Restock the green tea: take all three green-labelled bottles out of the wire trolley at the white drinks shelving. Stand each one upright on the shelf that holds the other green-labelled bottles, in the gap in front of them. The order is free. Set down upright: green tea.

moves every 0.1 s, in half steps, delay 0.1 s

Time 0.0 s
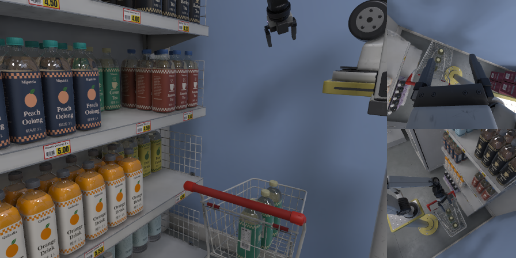C514 R572484499533570563594469485068

hold
R499502502500500504500
R495506506500500509500
R490512511499502515500
R487518513497502523500
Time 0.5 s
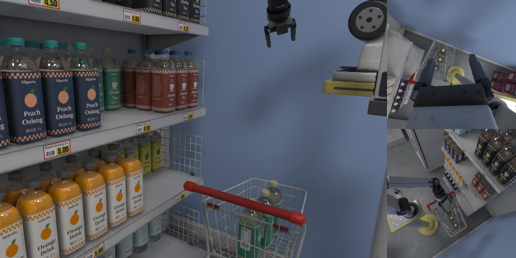C514 R571485500530572562595473485068

R482522518496502530500
R478524521496502534500
R478526521495504538500
R478528521495504538500
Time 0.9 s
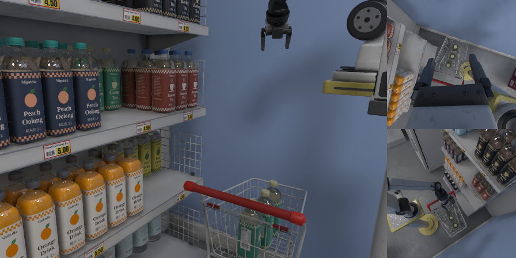C514 R567490504514579560599495484068

R477528520495504538500
R478530518493504537500
R478530516491504536500
R479532514491506536500
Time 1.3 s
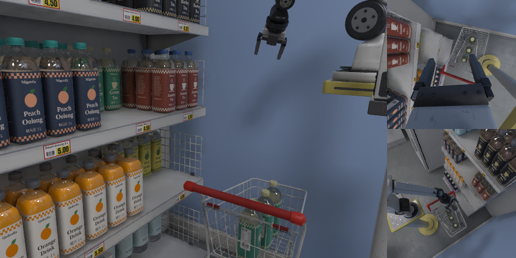C514 R562497508493583555596521480068

R480534512489506535500
R479536510489506535500
R480538508487508534500
R481540506485508535500
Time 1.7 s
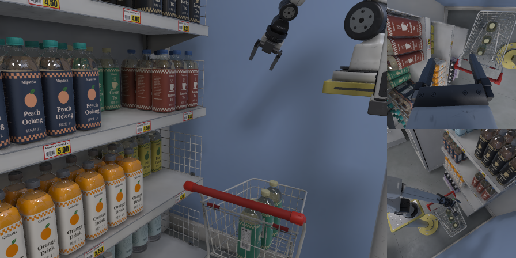C514 R557504511474583549586543472068

R482542504485510535500
R483544503484510532500
R484548501483510529500
R486552497480512530500
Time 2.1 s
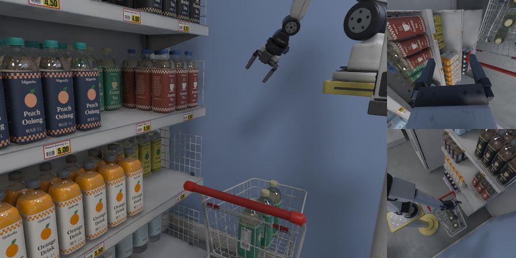C514 R554514511456580541570559460068

R487554495478512529500
R487556494479512528500
R489560490479514528500
R490562488478514527500
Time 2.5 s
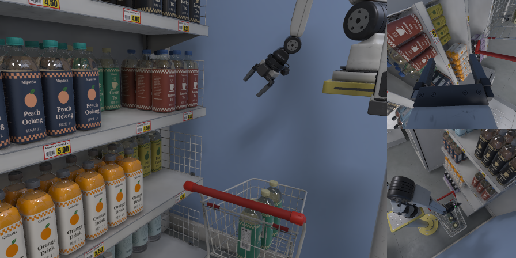C514 R551526510443575534552565444068

R490564488477514524500
R491566487475514523500
R493568483475514523500
R492570480475516523500
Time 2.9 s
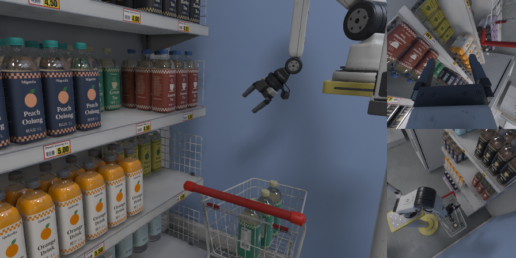C514 R549540507433569527533561428068

R492572480475516523500
R495574479475516523500
R496576478475516523500
R494576477475516523500
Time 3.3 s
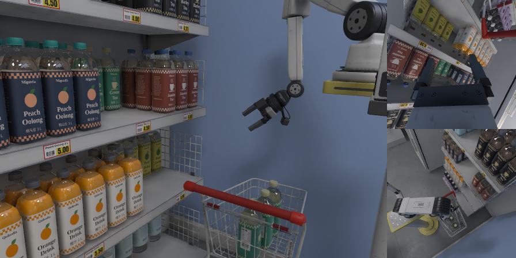C514 R547556503424561523514550414068

R494578477476516521500
R496580476476516521500
R498582477475516523500
R499584475477516524500
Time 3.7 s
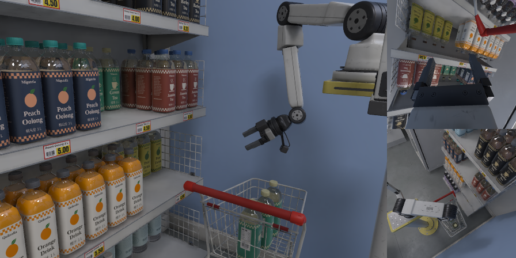C514 R546571499418553522498536407068

R497588474477516524500
R497592474478516525500
R501596476479516523500
R504600475482514522500
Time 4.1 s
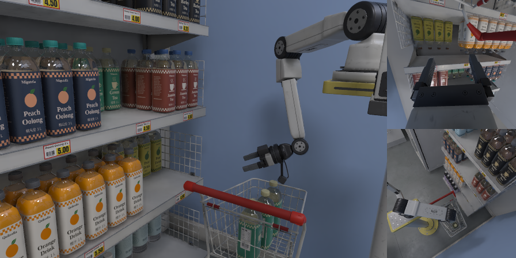C514 R546593493412540525479515403068

R503596481487512518500
R502586487490508511500
R501568494496504504500
R501548498
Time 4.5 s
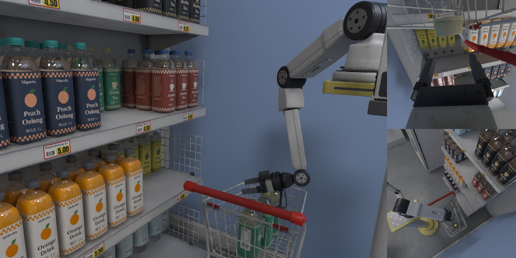C514 R546613489409532528471503404068

R500530500
R500516500
R500508500
hold
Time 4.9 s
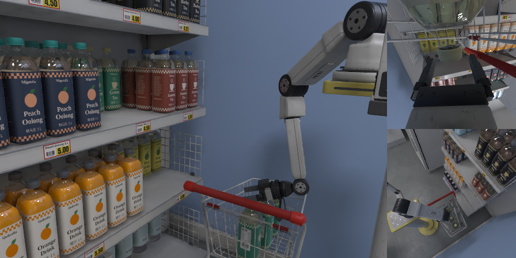C514 R546619489409532528471503404068

hold
R500502500
R498516499
R497534496
R498540495
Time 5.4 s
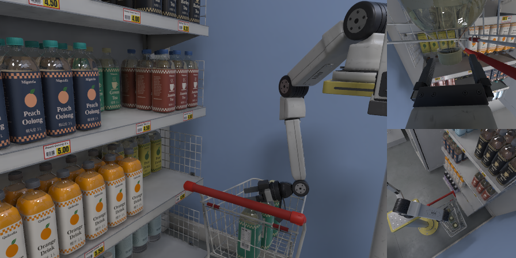C514 R546620489410532528471503404068

R500536496
R501526498
R500516500
hold
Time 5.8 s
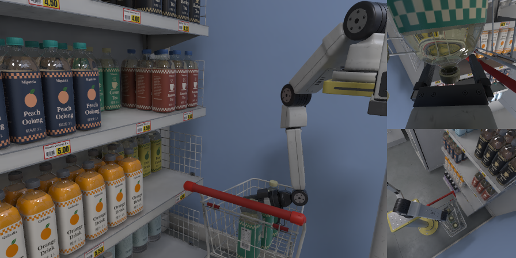C514 R546628488409532528471503404068

hold
R500500500
hold
R500500500500500500460
R500500500500500500460
R500500500500500500460
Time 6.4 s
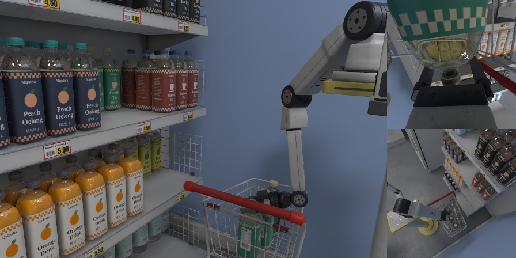C514 R546629488410532528471503404064

R500500500500500500460
R501500498500498500490
R501500498500500500490
R500498500500500500490
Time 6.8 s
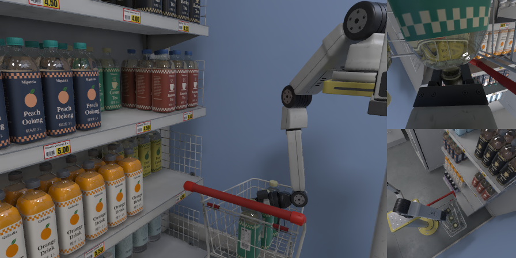C514 R546629488409532528471503404032

R499484497
R500466500
R500440504
R501418503
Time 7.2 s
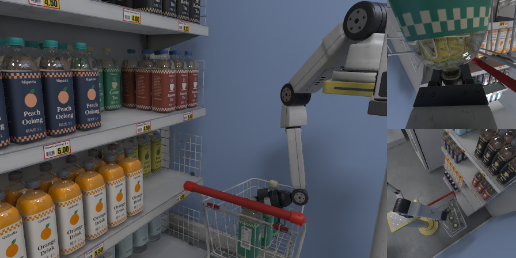C514 R546626488409532528471502404032

R495404497
R484396496500498500500
R474394498499496502500
R470396501499496502500
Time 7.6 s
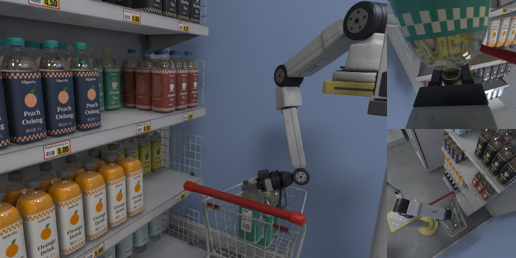C514 R544606488409532528472503404032

R467396503
R462398508500498500500
R459400511
R456402512
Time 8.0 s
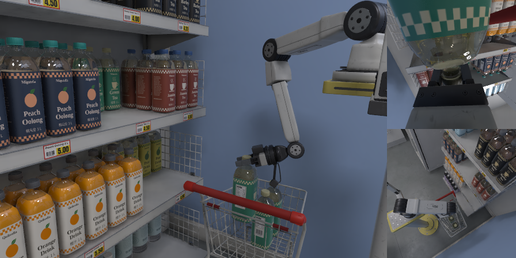C514 R537584488409532525474502404032

R451404509
R446406504
R442408500
R437410495500502500500
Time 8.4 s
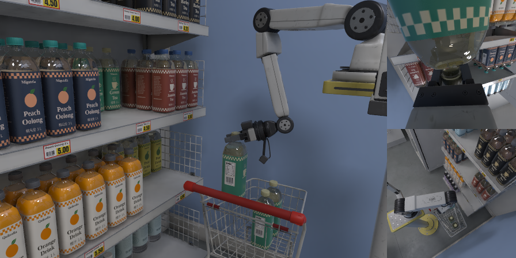C514 R527564490409532525474502403032

R433414491499504502500
R430416487
R429418485500502500500
R428420482500504500500
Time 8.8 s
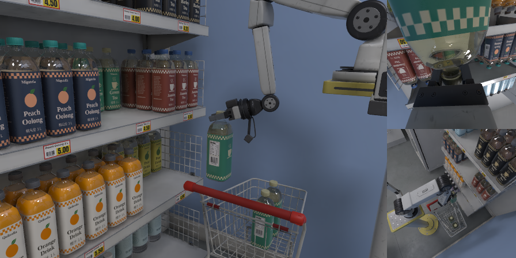C514 R512546488409531527472501404032

R426424478499504502500
R426424474499504502500
R427424472500506500500
R428426470500506500500
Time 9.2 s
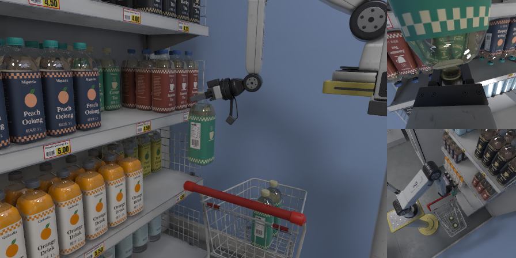C514 R496530483409531529469500405032

R427426468500504500500
R428426466500504500500
R428426466500504500500
R430426465
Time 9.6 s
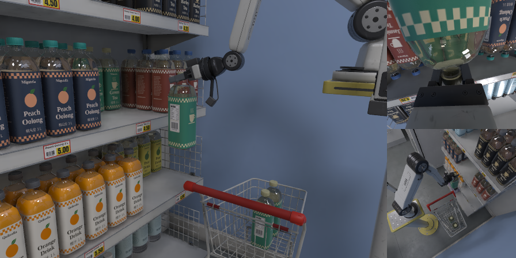C514 R480515476411531533466500406032

R431424463500502500500
R433426464
R438432467
R447440471
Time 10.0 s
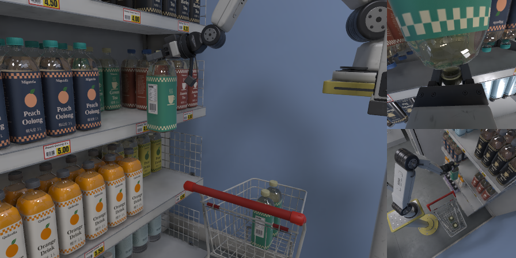C514 R467501469411531534464500407032

R461450476
R471462481500498500500
R483476489
R491486496
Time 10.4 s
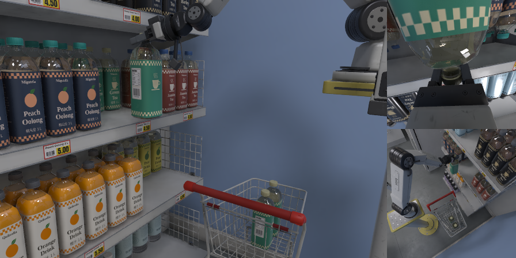C514 R456489462411531534464500407032

R496492498
hold
hold
hold
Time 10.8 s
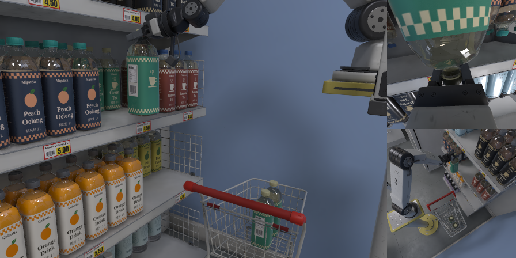C514 R454488461411531534465500406032

R491500504
R477504511
R458508517
R444512521
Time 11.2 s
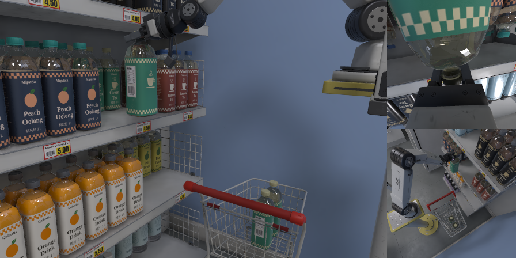C514 R452489463411531534465500406032

R438514525
R435516528
R436516526
R442514522
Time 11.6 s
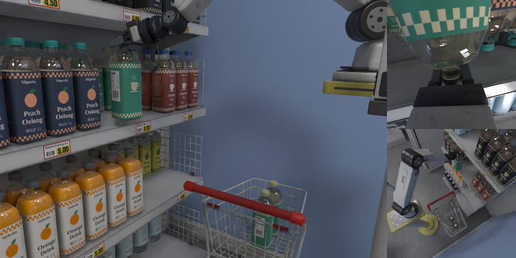C514 R439493468411531534465500406032

R453510519
R461506514
R475502510
R487500504
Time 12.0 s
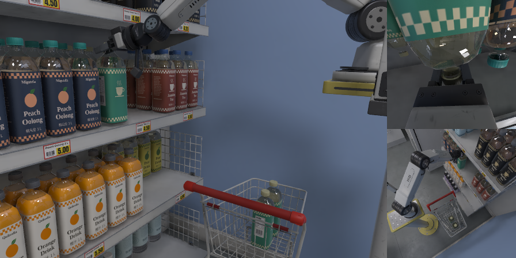C514 R428497472411531534465500406032

R495502502
R500506500
R503506499
hold
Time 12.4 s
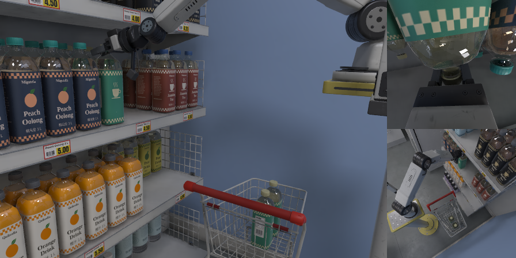C514 R426498472411531534465500406032

R501504498
hold
R500496500
hold
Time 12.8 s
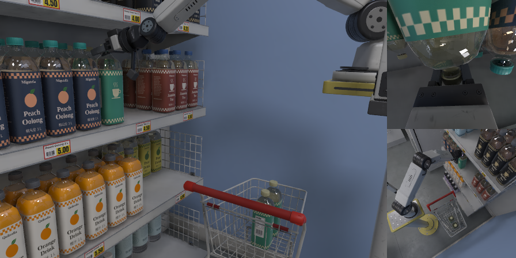C514 R426498473411531534465500406032

hold
hold
hold
hold
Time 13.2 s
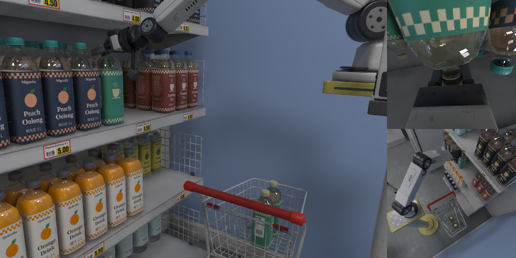C514 R426498473411531534465500406032

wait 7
R500500500500500500523
hold
hold
hold
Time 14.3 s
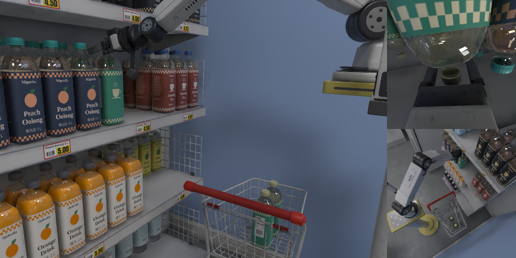C514 R425497473411530534465500406055

hold
hold
hold
hold
R516500495500500500514
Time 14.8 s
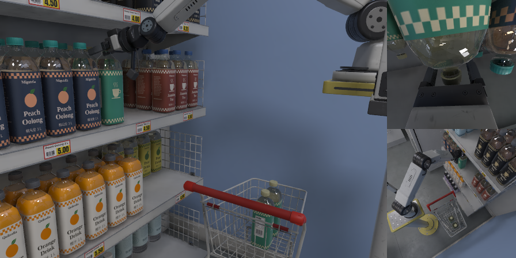C514 R426498473411531534465500406055

R533496488
R551486479
R567478473
R587476470
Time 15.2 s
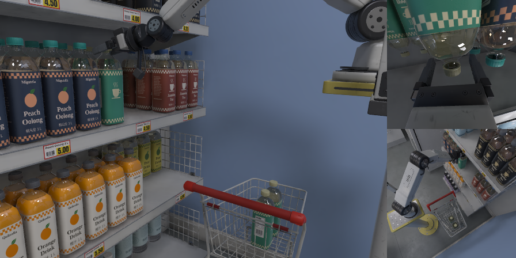C514 R432496470411531534465500406068

R599482472496504498500
R605502483494508495500
R606524498490512493500
R606544508488516489500
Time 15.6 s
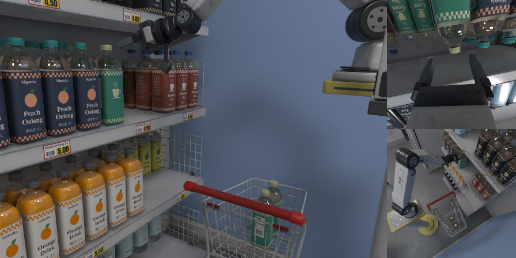C514 R453493465412533535462498407068

R601554517486520488500
R596562524486522488500
R591568528488524489500
R588570531488526487500
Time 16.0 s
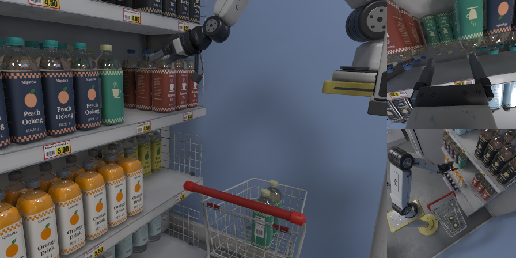C514 R475504468421544543449493414068

R587574532488526487500
R584576533490528488500
R583576535492528489500
R582576537493530487500
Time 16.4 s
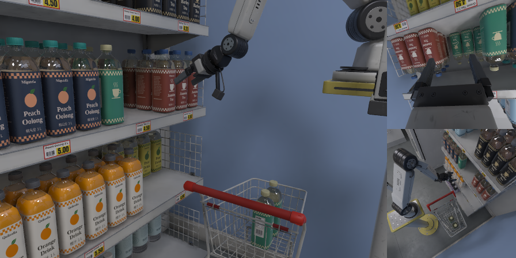C514 R494520475435554553433492426068

R580576536495530488500
R579576538498530490500
R579576538500532491500
R579576538502532492500
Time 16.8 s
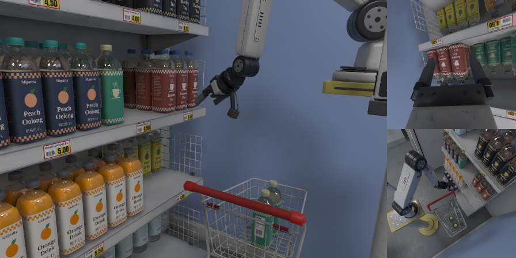C514 R511537483452560564418495443068

R577576539503532495500
R579576540505532494500
R577576539507532495500
R577576539509530496500
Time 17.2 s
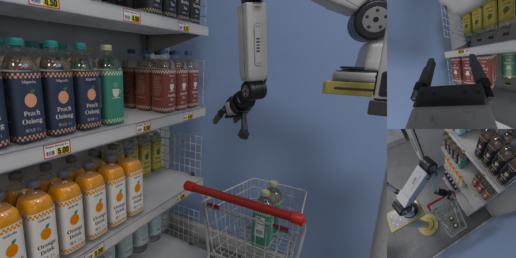C514 R529553492472561574406501465068

R577576539513530497500
R575578538514530498500
R574578535516530499500
R572578534518530500500
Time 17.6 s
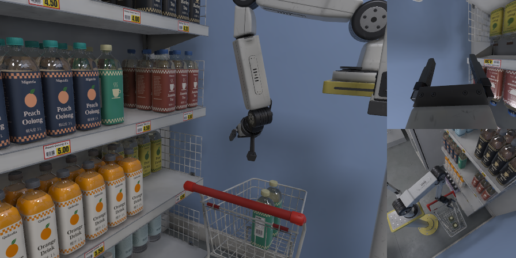C514 R545570501492554584401505487068

R571580533520528501500
R568582530520526501500
R565584526520524501500
R560590523520522501500
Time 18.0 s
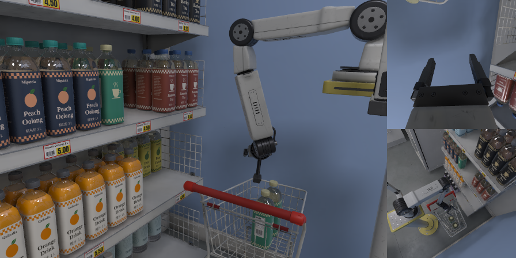C514 R561588508510541590401504509068

R551592519517520502500
R536588514511514501500
R521578508506508501500
R508560502
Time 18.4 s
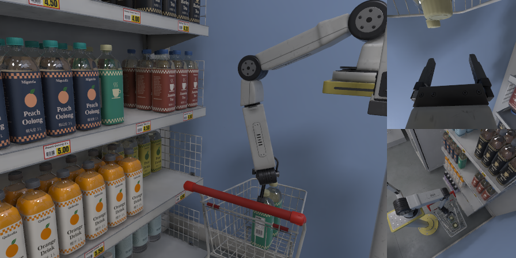C514 R572607513523530593403501524068

R500542500
R497524501
R498510499
R498504499
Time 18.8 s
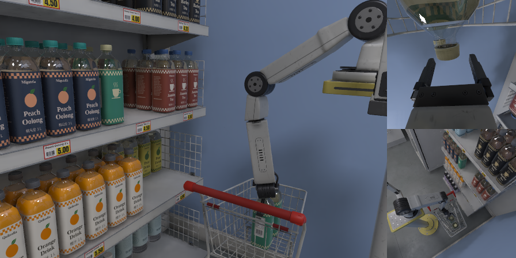C514 R573617513525529593403501526068

hold
hold
hold
R501516503
R503534504
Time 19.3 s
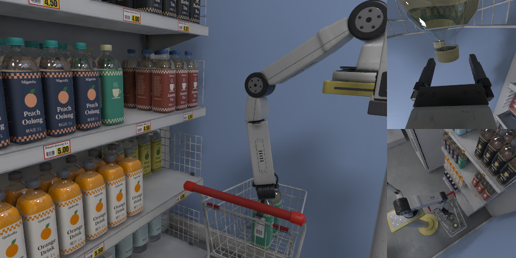C514 R572618513524529593403501525068

R502540501
R500536500
R499526502
R500516500
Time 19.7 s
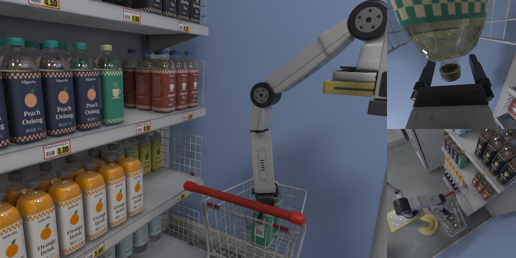C514 R573626514525529593403501525068

hold
hold
hold
R500500500500500500460
R500500500500500500460
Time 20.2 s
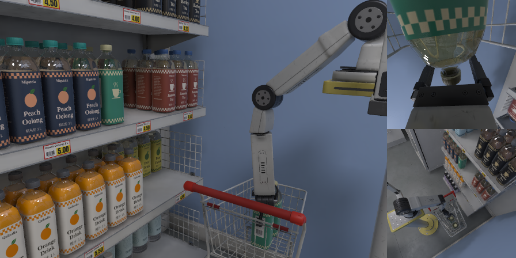C514 R573628514524529593403501525068

R500500500500500500460
R500500500500500500466
R499500502
hold
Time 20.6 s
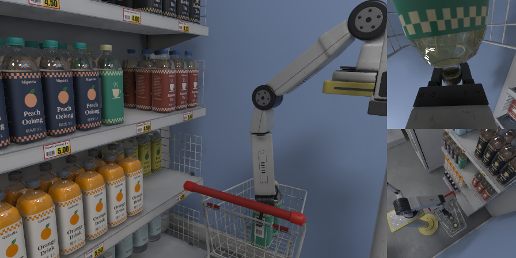C514 R573628514524529593403501525032

R499492502
R499476502
R499452502
R500430500
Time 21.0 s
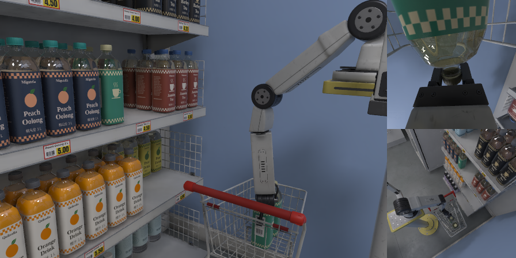C514 R573626514524529592403501525032

R495410497
R486398493501496498500
R473394491501490498500
R463398488500484500500
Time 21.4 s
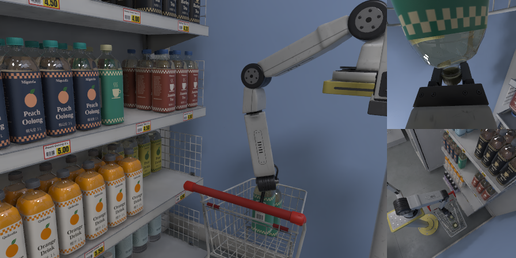C514 R571608513523529593403501524032

R450402488502480501500
R443404489500478500500
R437408491500476500500
R436410490500476500500
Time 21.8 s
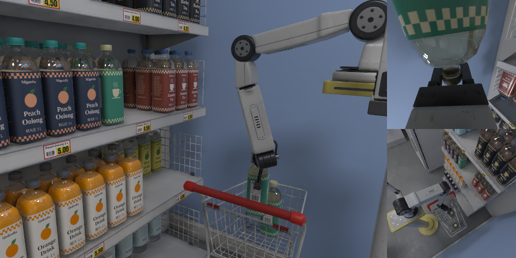C514 R561587510510529595400501510032

R431412490501474498500
R427416490500472500500
R423418488500470500500
R422418485500470500500
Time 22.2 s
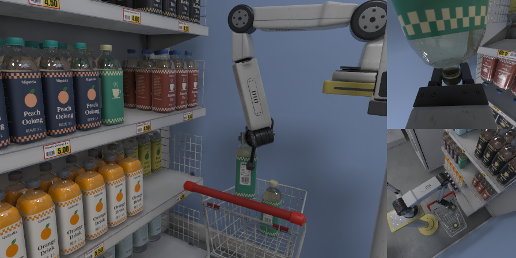C514 R549571508494529595400501493032

R423420484498470499500
R420420485498470499500
R420422482500470500500
R420422482499468502500
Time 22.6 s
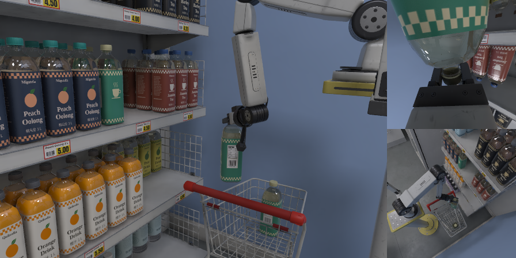C514 R530552504470531590405502468032

R420422480499468502500
R420420477500468500500
R420422476500468500500
R420422476497468501500
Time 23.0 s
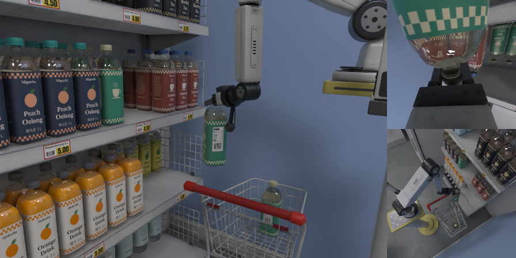C514 R512535500449530581416501446032

R421420474497468501500
R422420472500468500500
R425420471500468500500
R425418471500468500500
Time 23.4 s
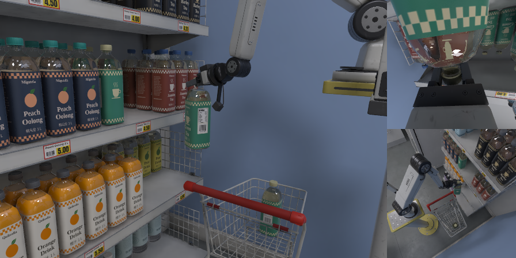C514 R495519494431531566431500428032

R429418468500468500500
R429418467500470500500
R435422469500474500500
R443428471499478502500
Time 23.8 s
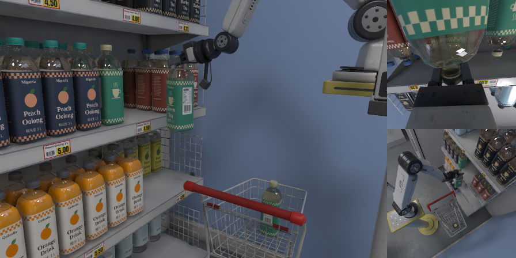C514 R479502487418531548450500414032

R456440476500482500500
R467454481500486500500
R477468488500490500500
R488480492
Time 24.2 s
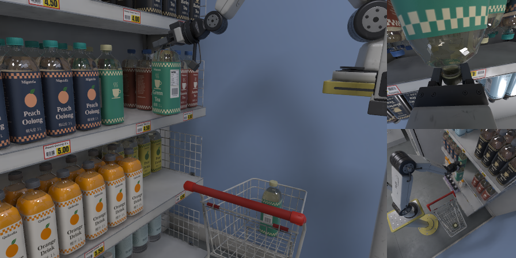C514 R470491482412531537461500408032

R496488496500498500500
hold
hold
hold
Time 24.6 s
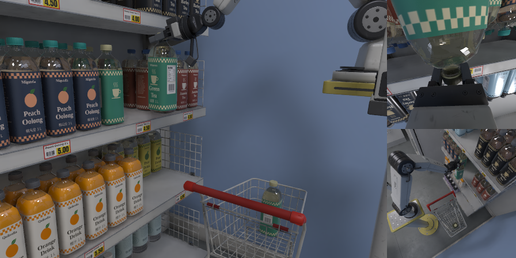C514 R467487480411531534465500406032

R488500505
R474504512
R458508517
R447512520
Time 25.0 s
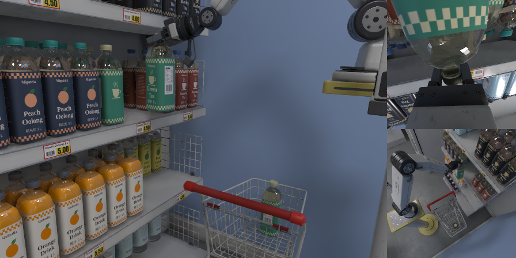C514 R464488482411531534465500406032

R436514524
R434516525
R436516524
R441514524
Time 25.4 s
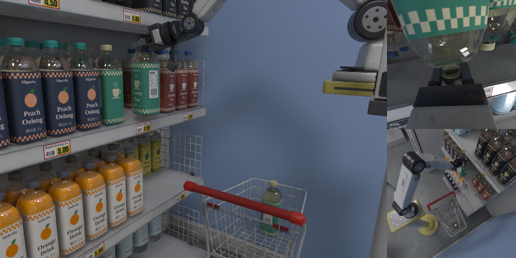C514 R451492487411531534465500406032

R452510520
R463506515
R476502508
R487500504
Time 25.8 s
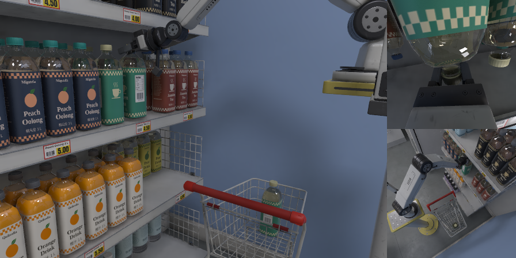C514 R440496491411531534465500406032

R495504502
R500508500
R501504498
hold
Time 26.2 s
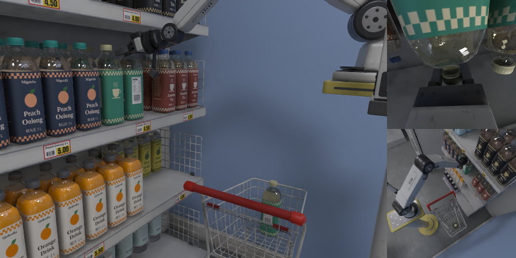C514 R438498492411531534465500406032

hold
R500496500
hold
hold
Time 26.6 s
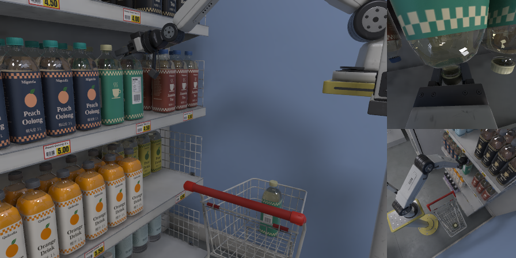C514 R438498492411531534465500406032

hold
hold
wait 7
R500500500500500500523
hold
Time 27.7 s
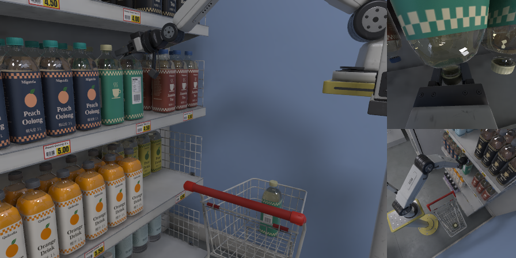C514 R438498492411531534465500406032

hold
hold
hold
hold
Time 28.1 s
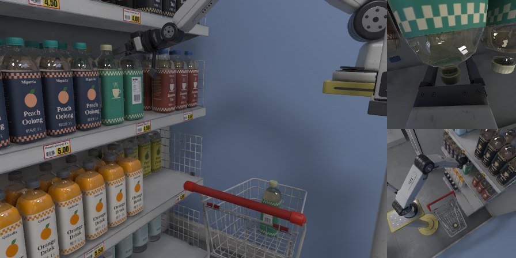C514 R438497492411531534465500406055

hold
hold
R514500494500500500514
R531496487
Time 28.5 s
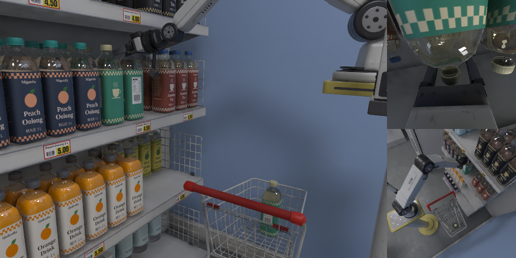C514 R438498492411531534465500406056

R550486480
R564478474
R581476472
R592482473499502497500
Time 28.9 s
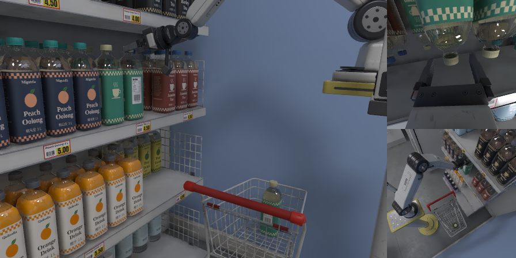C514 R450494487411531534465500406068

R600498483494508495500
R604518494490512493500
R602536507488516492500
R596546515489520490500
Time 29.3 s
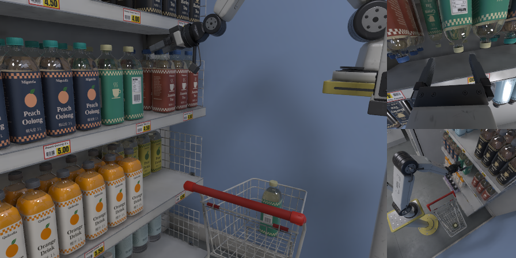C514 R472495484415536537459497409068

R592556522488522489500
R590562525488524489500
R587564528488526489500
R584566529490526488500
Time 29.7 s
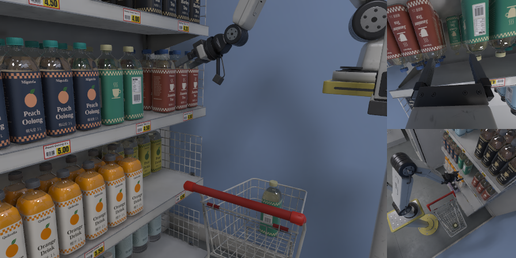C514 R493507489425546547444493418068

R582570532490526488500
R580570533490526488500
R580570533491528491500
R579572535494530490500
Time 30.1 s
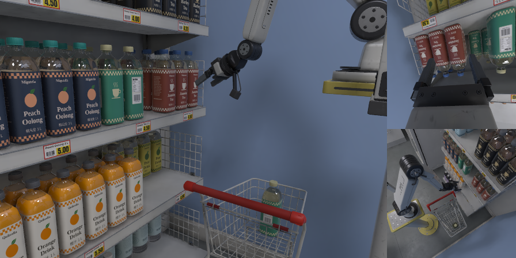C514 R510522496440556557428492431068

R578572537496530491500
R578572537496530491500
R578572537497530492500
R575570538501530494500
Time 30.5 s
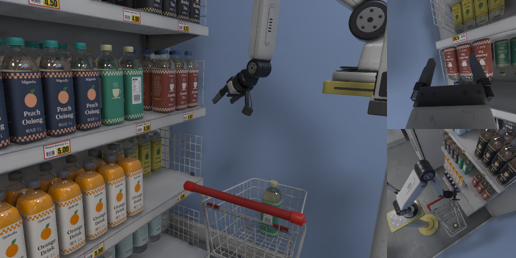C514 R527538504457561567414495449068

R575572538503532495500
R573572537505532494500
R573572537507530495500
R573572537509530496500
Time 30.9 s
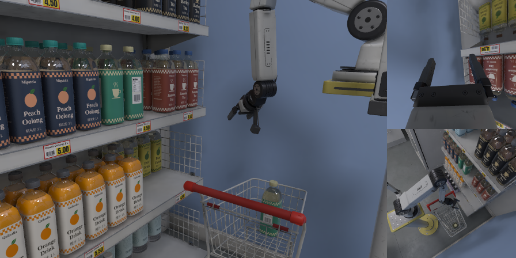C514 R543554513477561576404500470068

R573572537511530496500
R573572537513530497500
R571572536514530498500
R570572535514530498500
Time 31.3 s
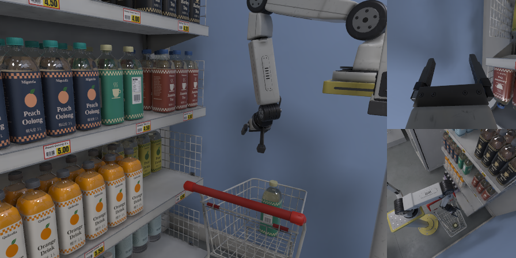C514 R559570521496554584400504493068

R569574532516528499500
R567578531519526498500
R564580528521526499500
R561582526521524499500
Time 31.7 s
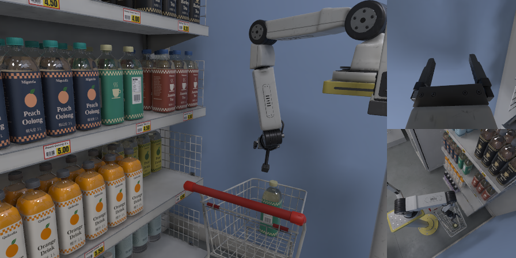C514 R574587529515542589401504514068

R554586523518522500500
R546588519515520501500
R532582512511514501500
R517574506507506499500
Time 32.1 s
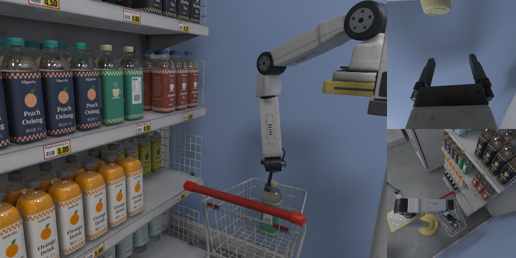C514 R584603533528531591404501529068

R507556504503502499500
R500540500
R497524501
R498512499
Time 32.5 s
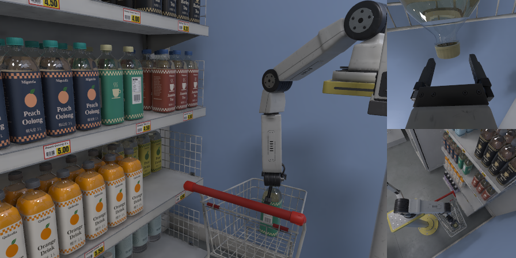C514 R587617534531528591405501532068

hold
hold
hold
R499518502
R501534503
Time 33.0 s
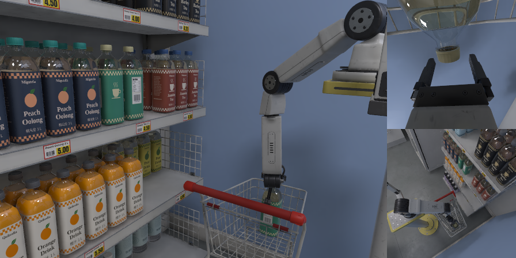C514 R587617534531528591405501532068

R504540502
R502536501
R500526500
R500516500
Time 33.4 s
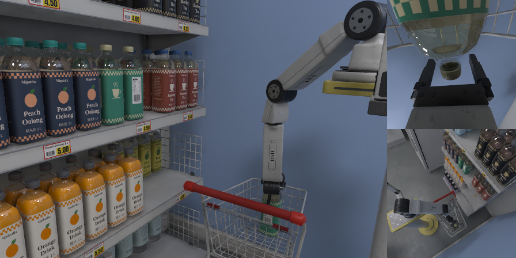C514 R587624534531528591405501532068

R500508500
hold
hold
R500500500500500500460
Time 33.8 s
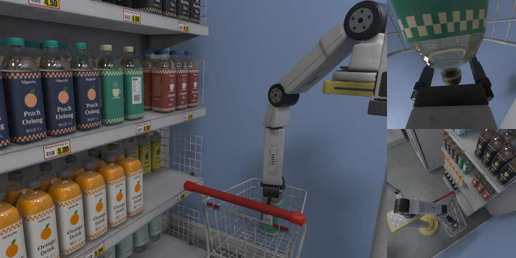C514 R587627534531528591405501532068

R500500500500500500460
R500500500500500500460
R500500500500500500460
R500500500500500500490
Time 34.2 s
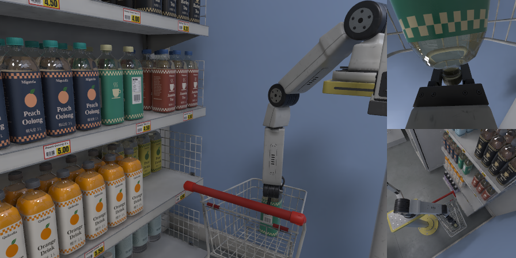C514 R587627534531528591405501532032

R500500500500500500490
R500496500500500500490
R498484499
R497464501
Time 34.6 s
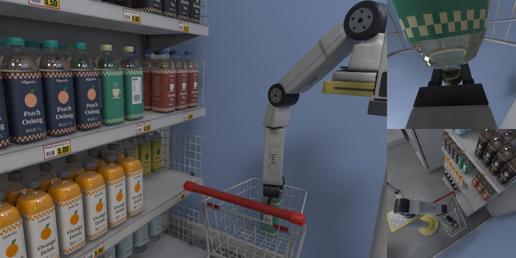C514 R587627534531529591405501532032

R497438505
R499418502
R494402499500498500500
R484392501500494500500
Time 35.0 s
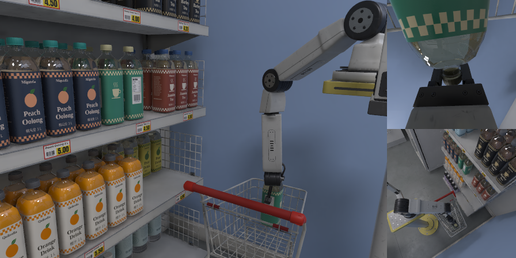C514 R587613534530529591405501532032

R470392501500488500500
R458394499500482500500
R450398497500478500500
R444402496503476499500
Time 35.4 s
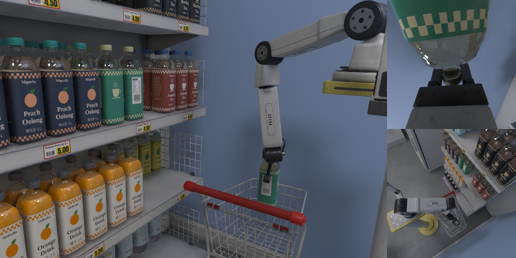C514 R580591534521530593402501521032

R436408494501472498500
R431410494500470500500
R428412493500470500500
R424414491500470500500
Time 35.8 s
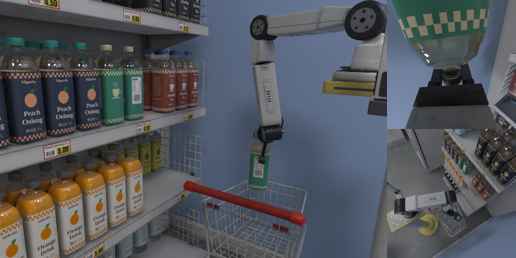C514 R566571532501529596400501500032

R422416490500468500500
R421418487498466499500
R419418484498466499500
R418420481499466502500
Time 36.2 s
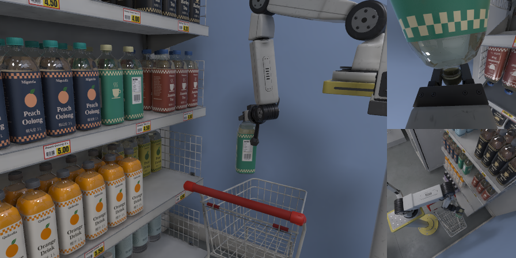C514 R549554529478530593403502476032

R418422481499466502500
R419422479500466500500
R418422477500466500500
R417422474499466502500
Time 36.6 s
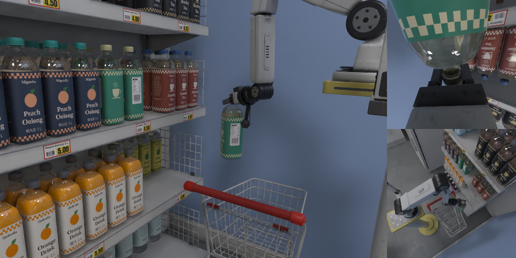C514 R531537525455530584412501452032

R418422472499466502500
R420422468500466500500
R420424467500466500500
R421424465500466500500
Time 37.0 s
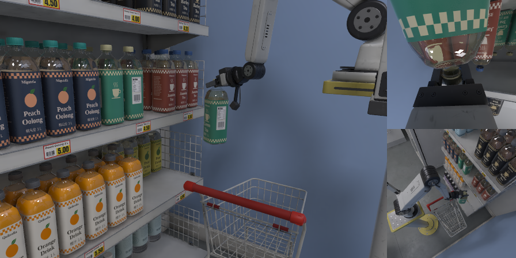C514 R513521518435531570427500432032

R423422466500468500500
R424422464500470500500
R425420462500470500500
R429422460500470500500
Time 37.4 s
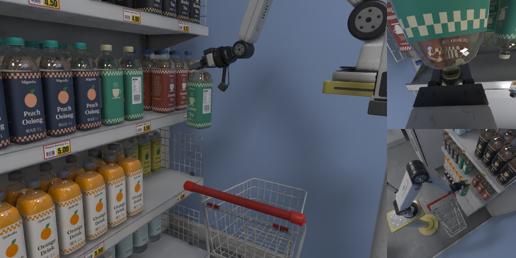C514 R496506510420531552445500416032

R436428463500476500500
R445438468500480500500
R459452475500484500500
R470462480500490500500
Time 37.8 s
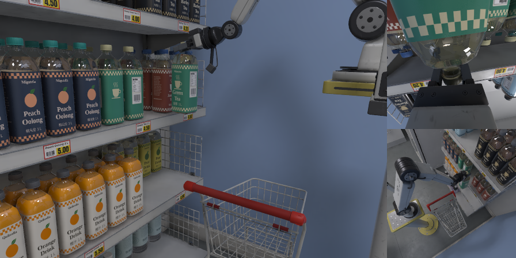C514 R483492502413531537461500408032

R482474487500494500500
R490484493
hold
hold
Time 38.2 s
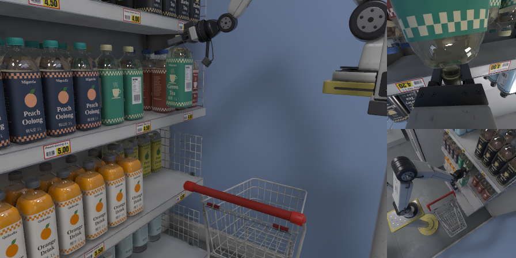C514 R479488500411531534465500407032

hold
R489500504
R475504510
R458508517
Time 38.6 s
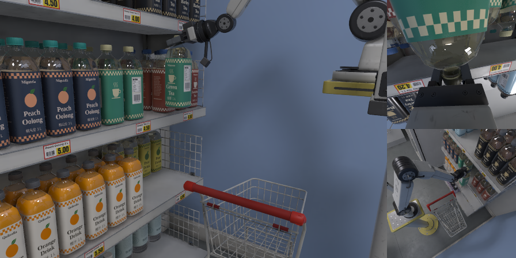C514 R477488500411531534464500407032

R447514520
R436516524
R434518525
R436516526
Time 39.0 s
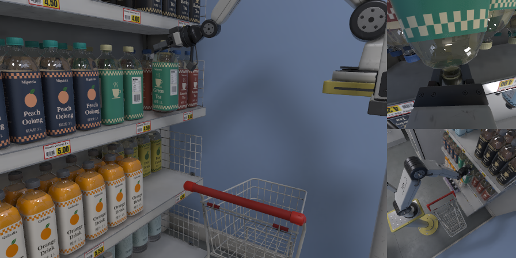C514 R465492505411531534464500407032

R442516522
R451510518
R463506515
R477502511
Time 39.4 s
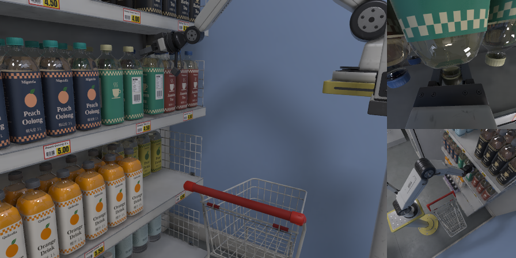C514 R453496509411531534464500407032

R487500504
R495504502
R499508502
R502506501
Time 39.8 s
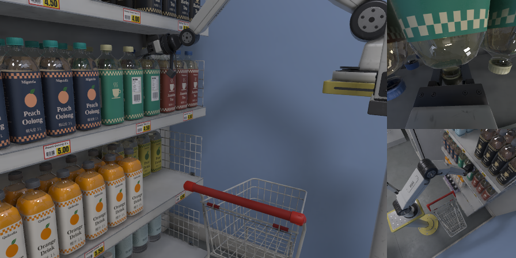C514 R450498511411530534464500407032

hold
hold
R500496500
hold
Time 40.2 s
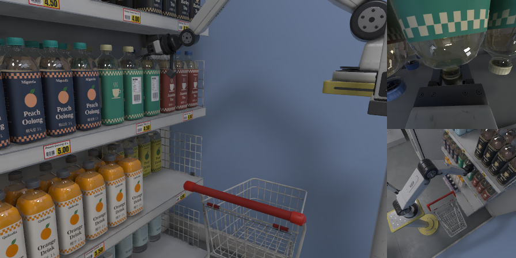C514 R450498511411531534464500407032

hold
hold
hold
hold
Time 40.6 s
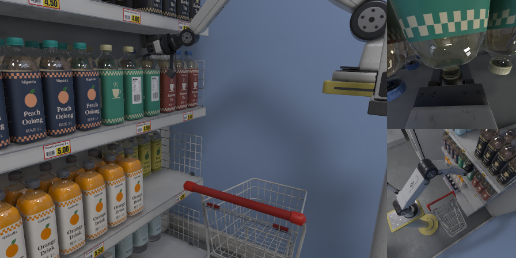C514 R450498511411531534464500407032

hold
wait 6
R500500500500500500529
hold
hold
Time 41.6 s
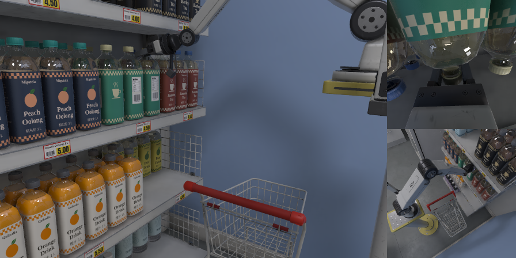C514 R450497511411530534464500407045

hold
R508504497
R517504493
R530498488
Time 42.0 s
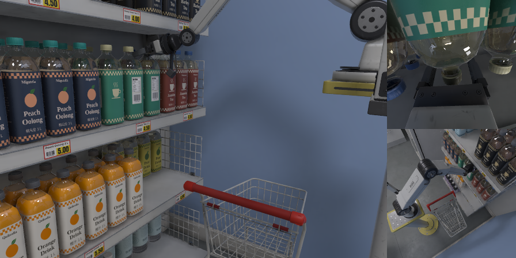C514 R451498510411531534464500407061

R544490484
R557482480
R567476473
R573474470
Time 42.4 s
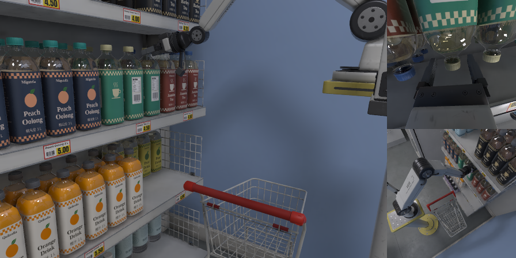C514 R460496507411531534464500407061

R575474471
R570476472
R561480477
R547484481
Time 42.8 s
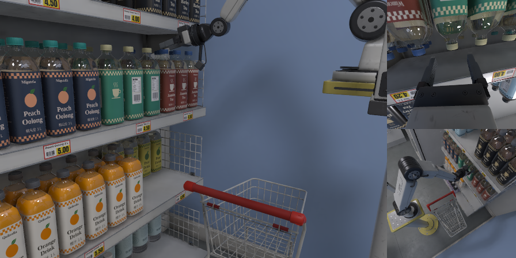C514 R476490501411531534464500407061

R531490487
R517494493
hold
hold
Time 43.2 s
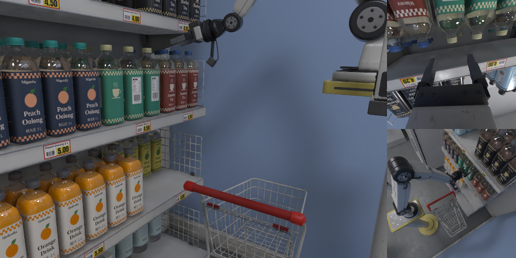C514 R483488498411531534464500407061

R500500500
hold
hold
hold
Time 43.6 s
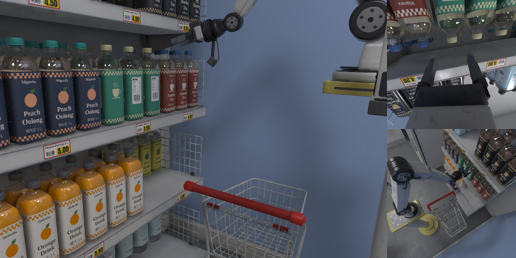C514 R484487498411531534464500407061

hold
hold
hold
hold
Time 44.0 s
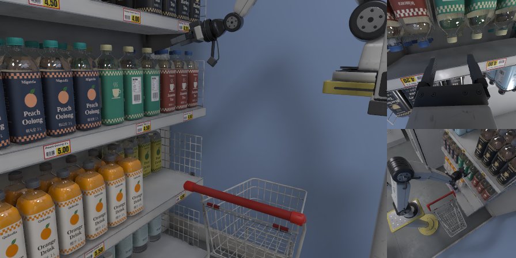C514 R484487498411531534464500407061

done
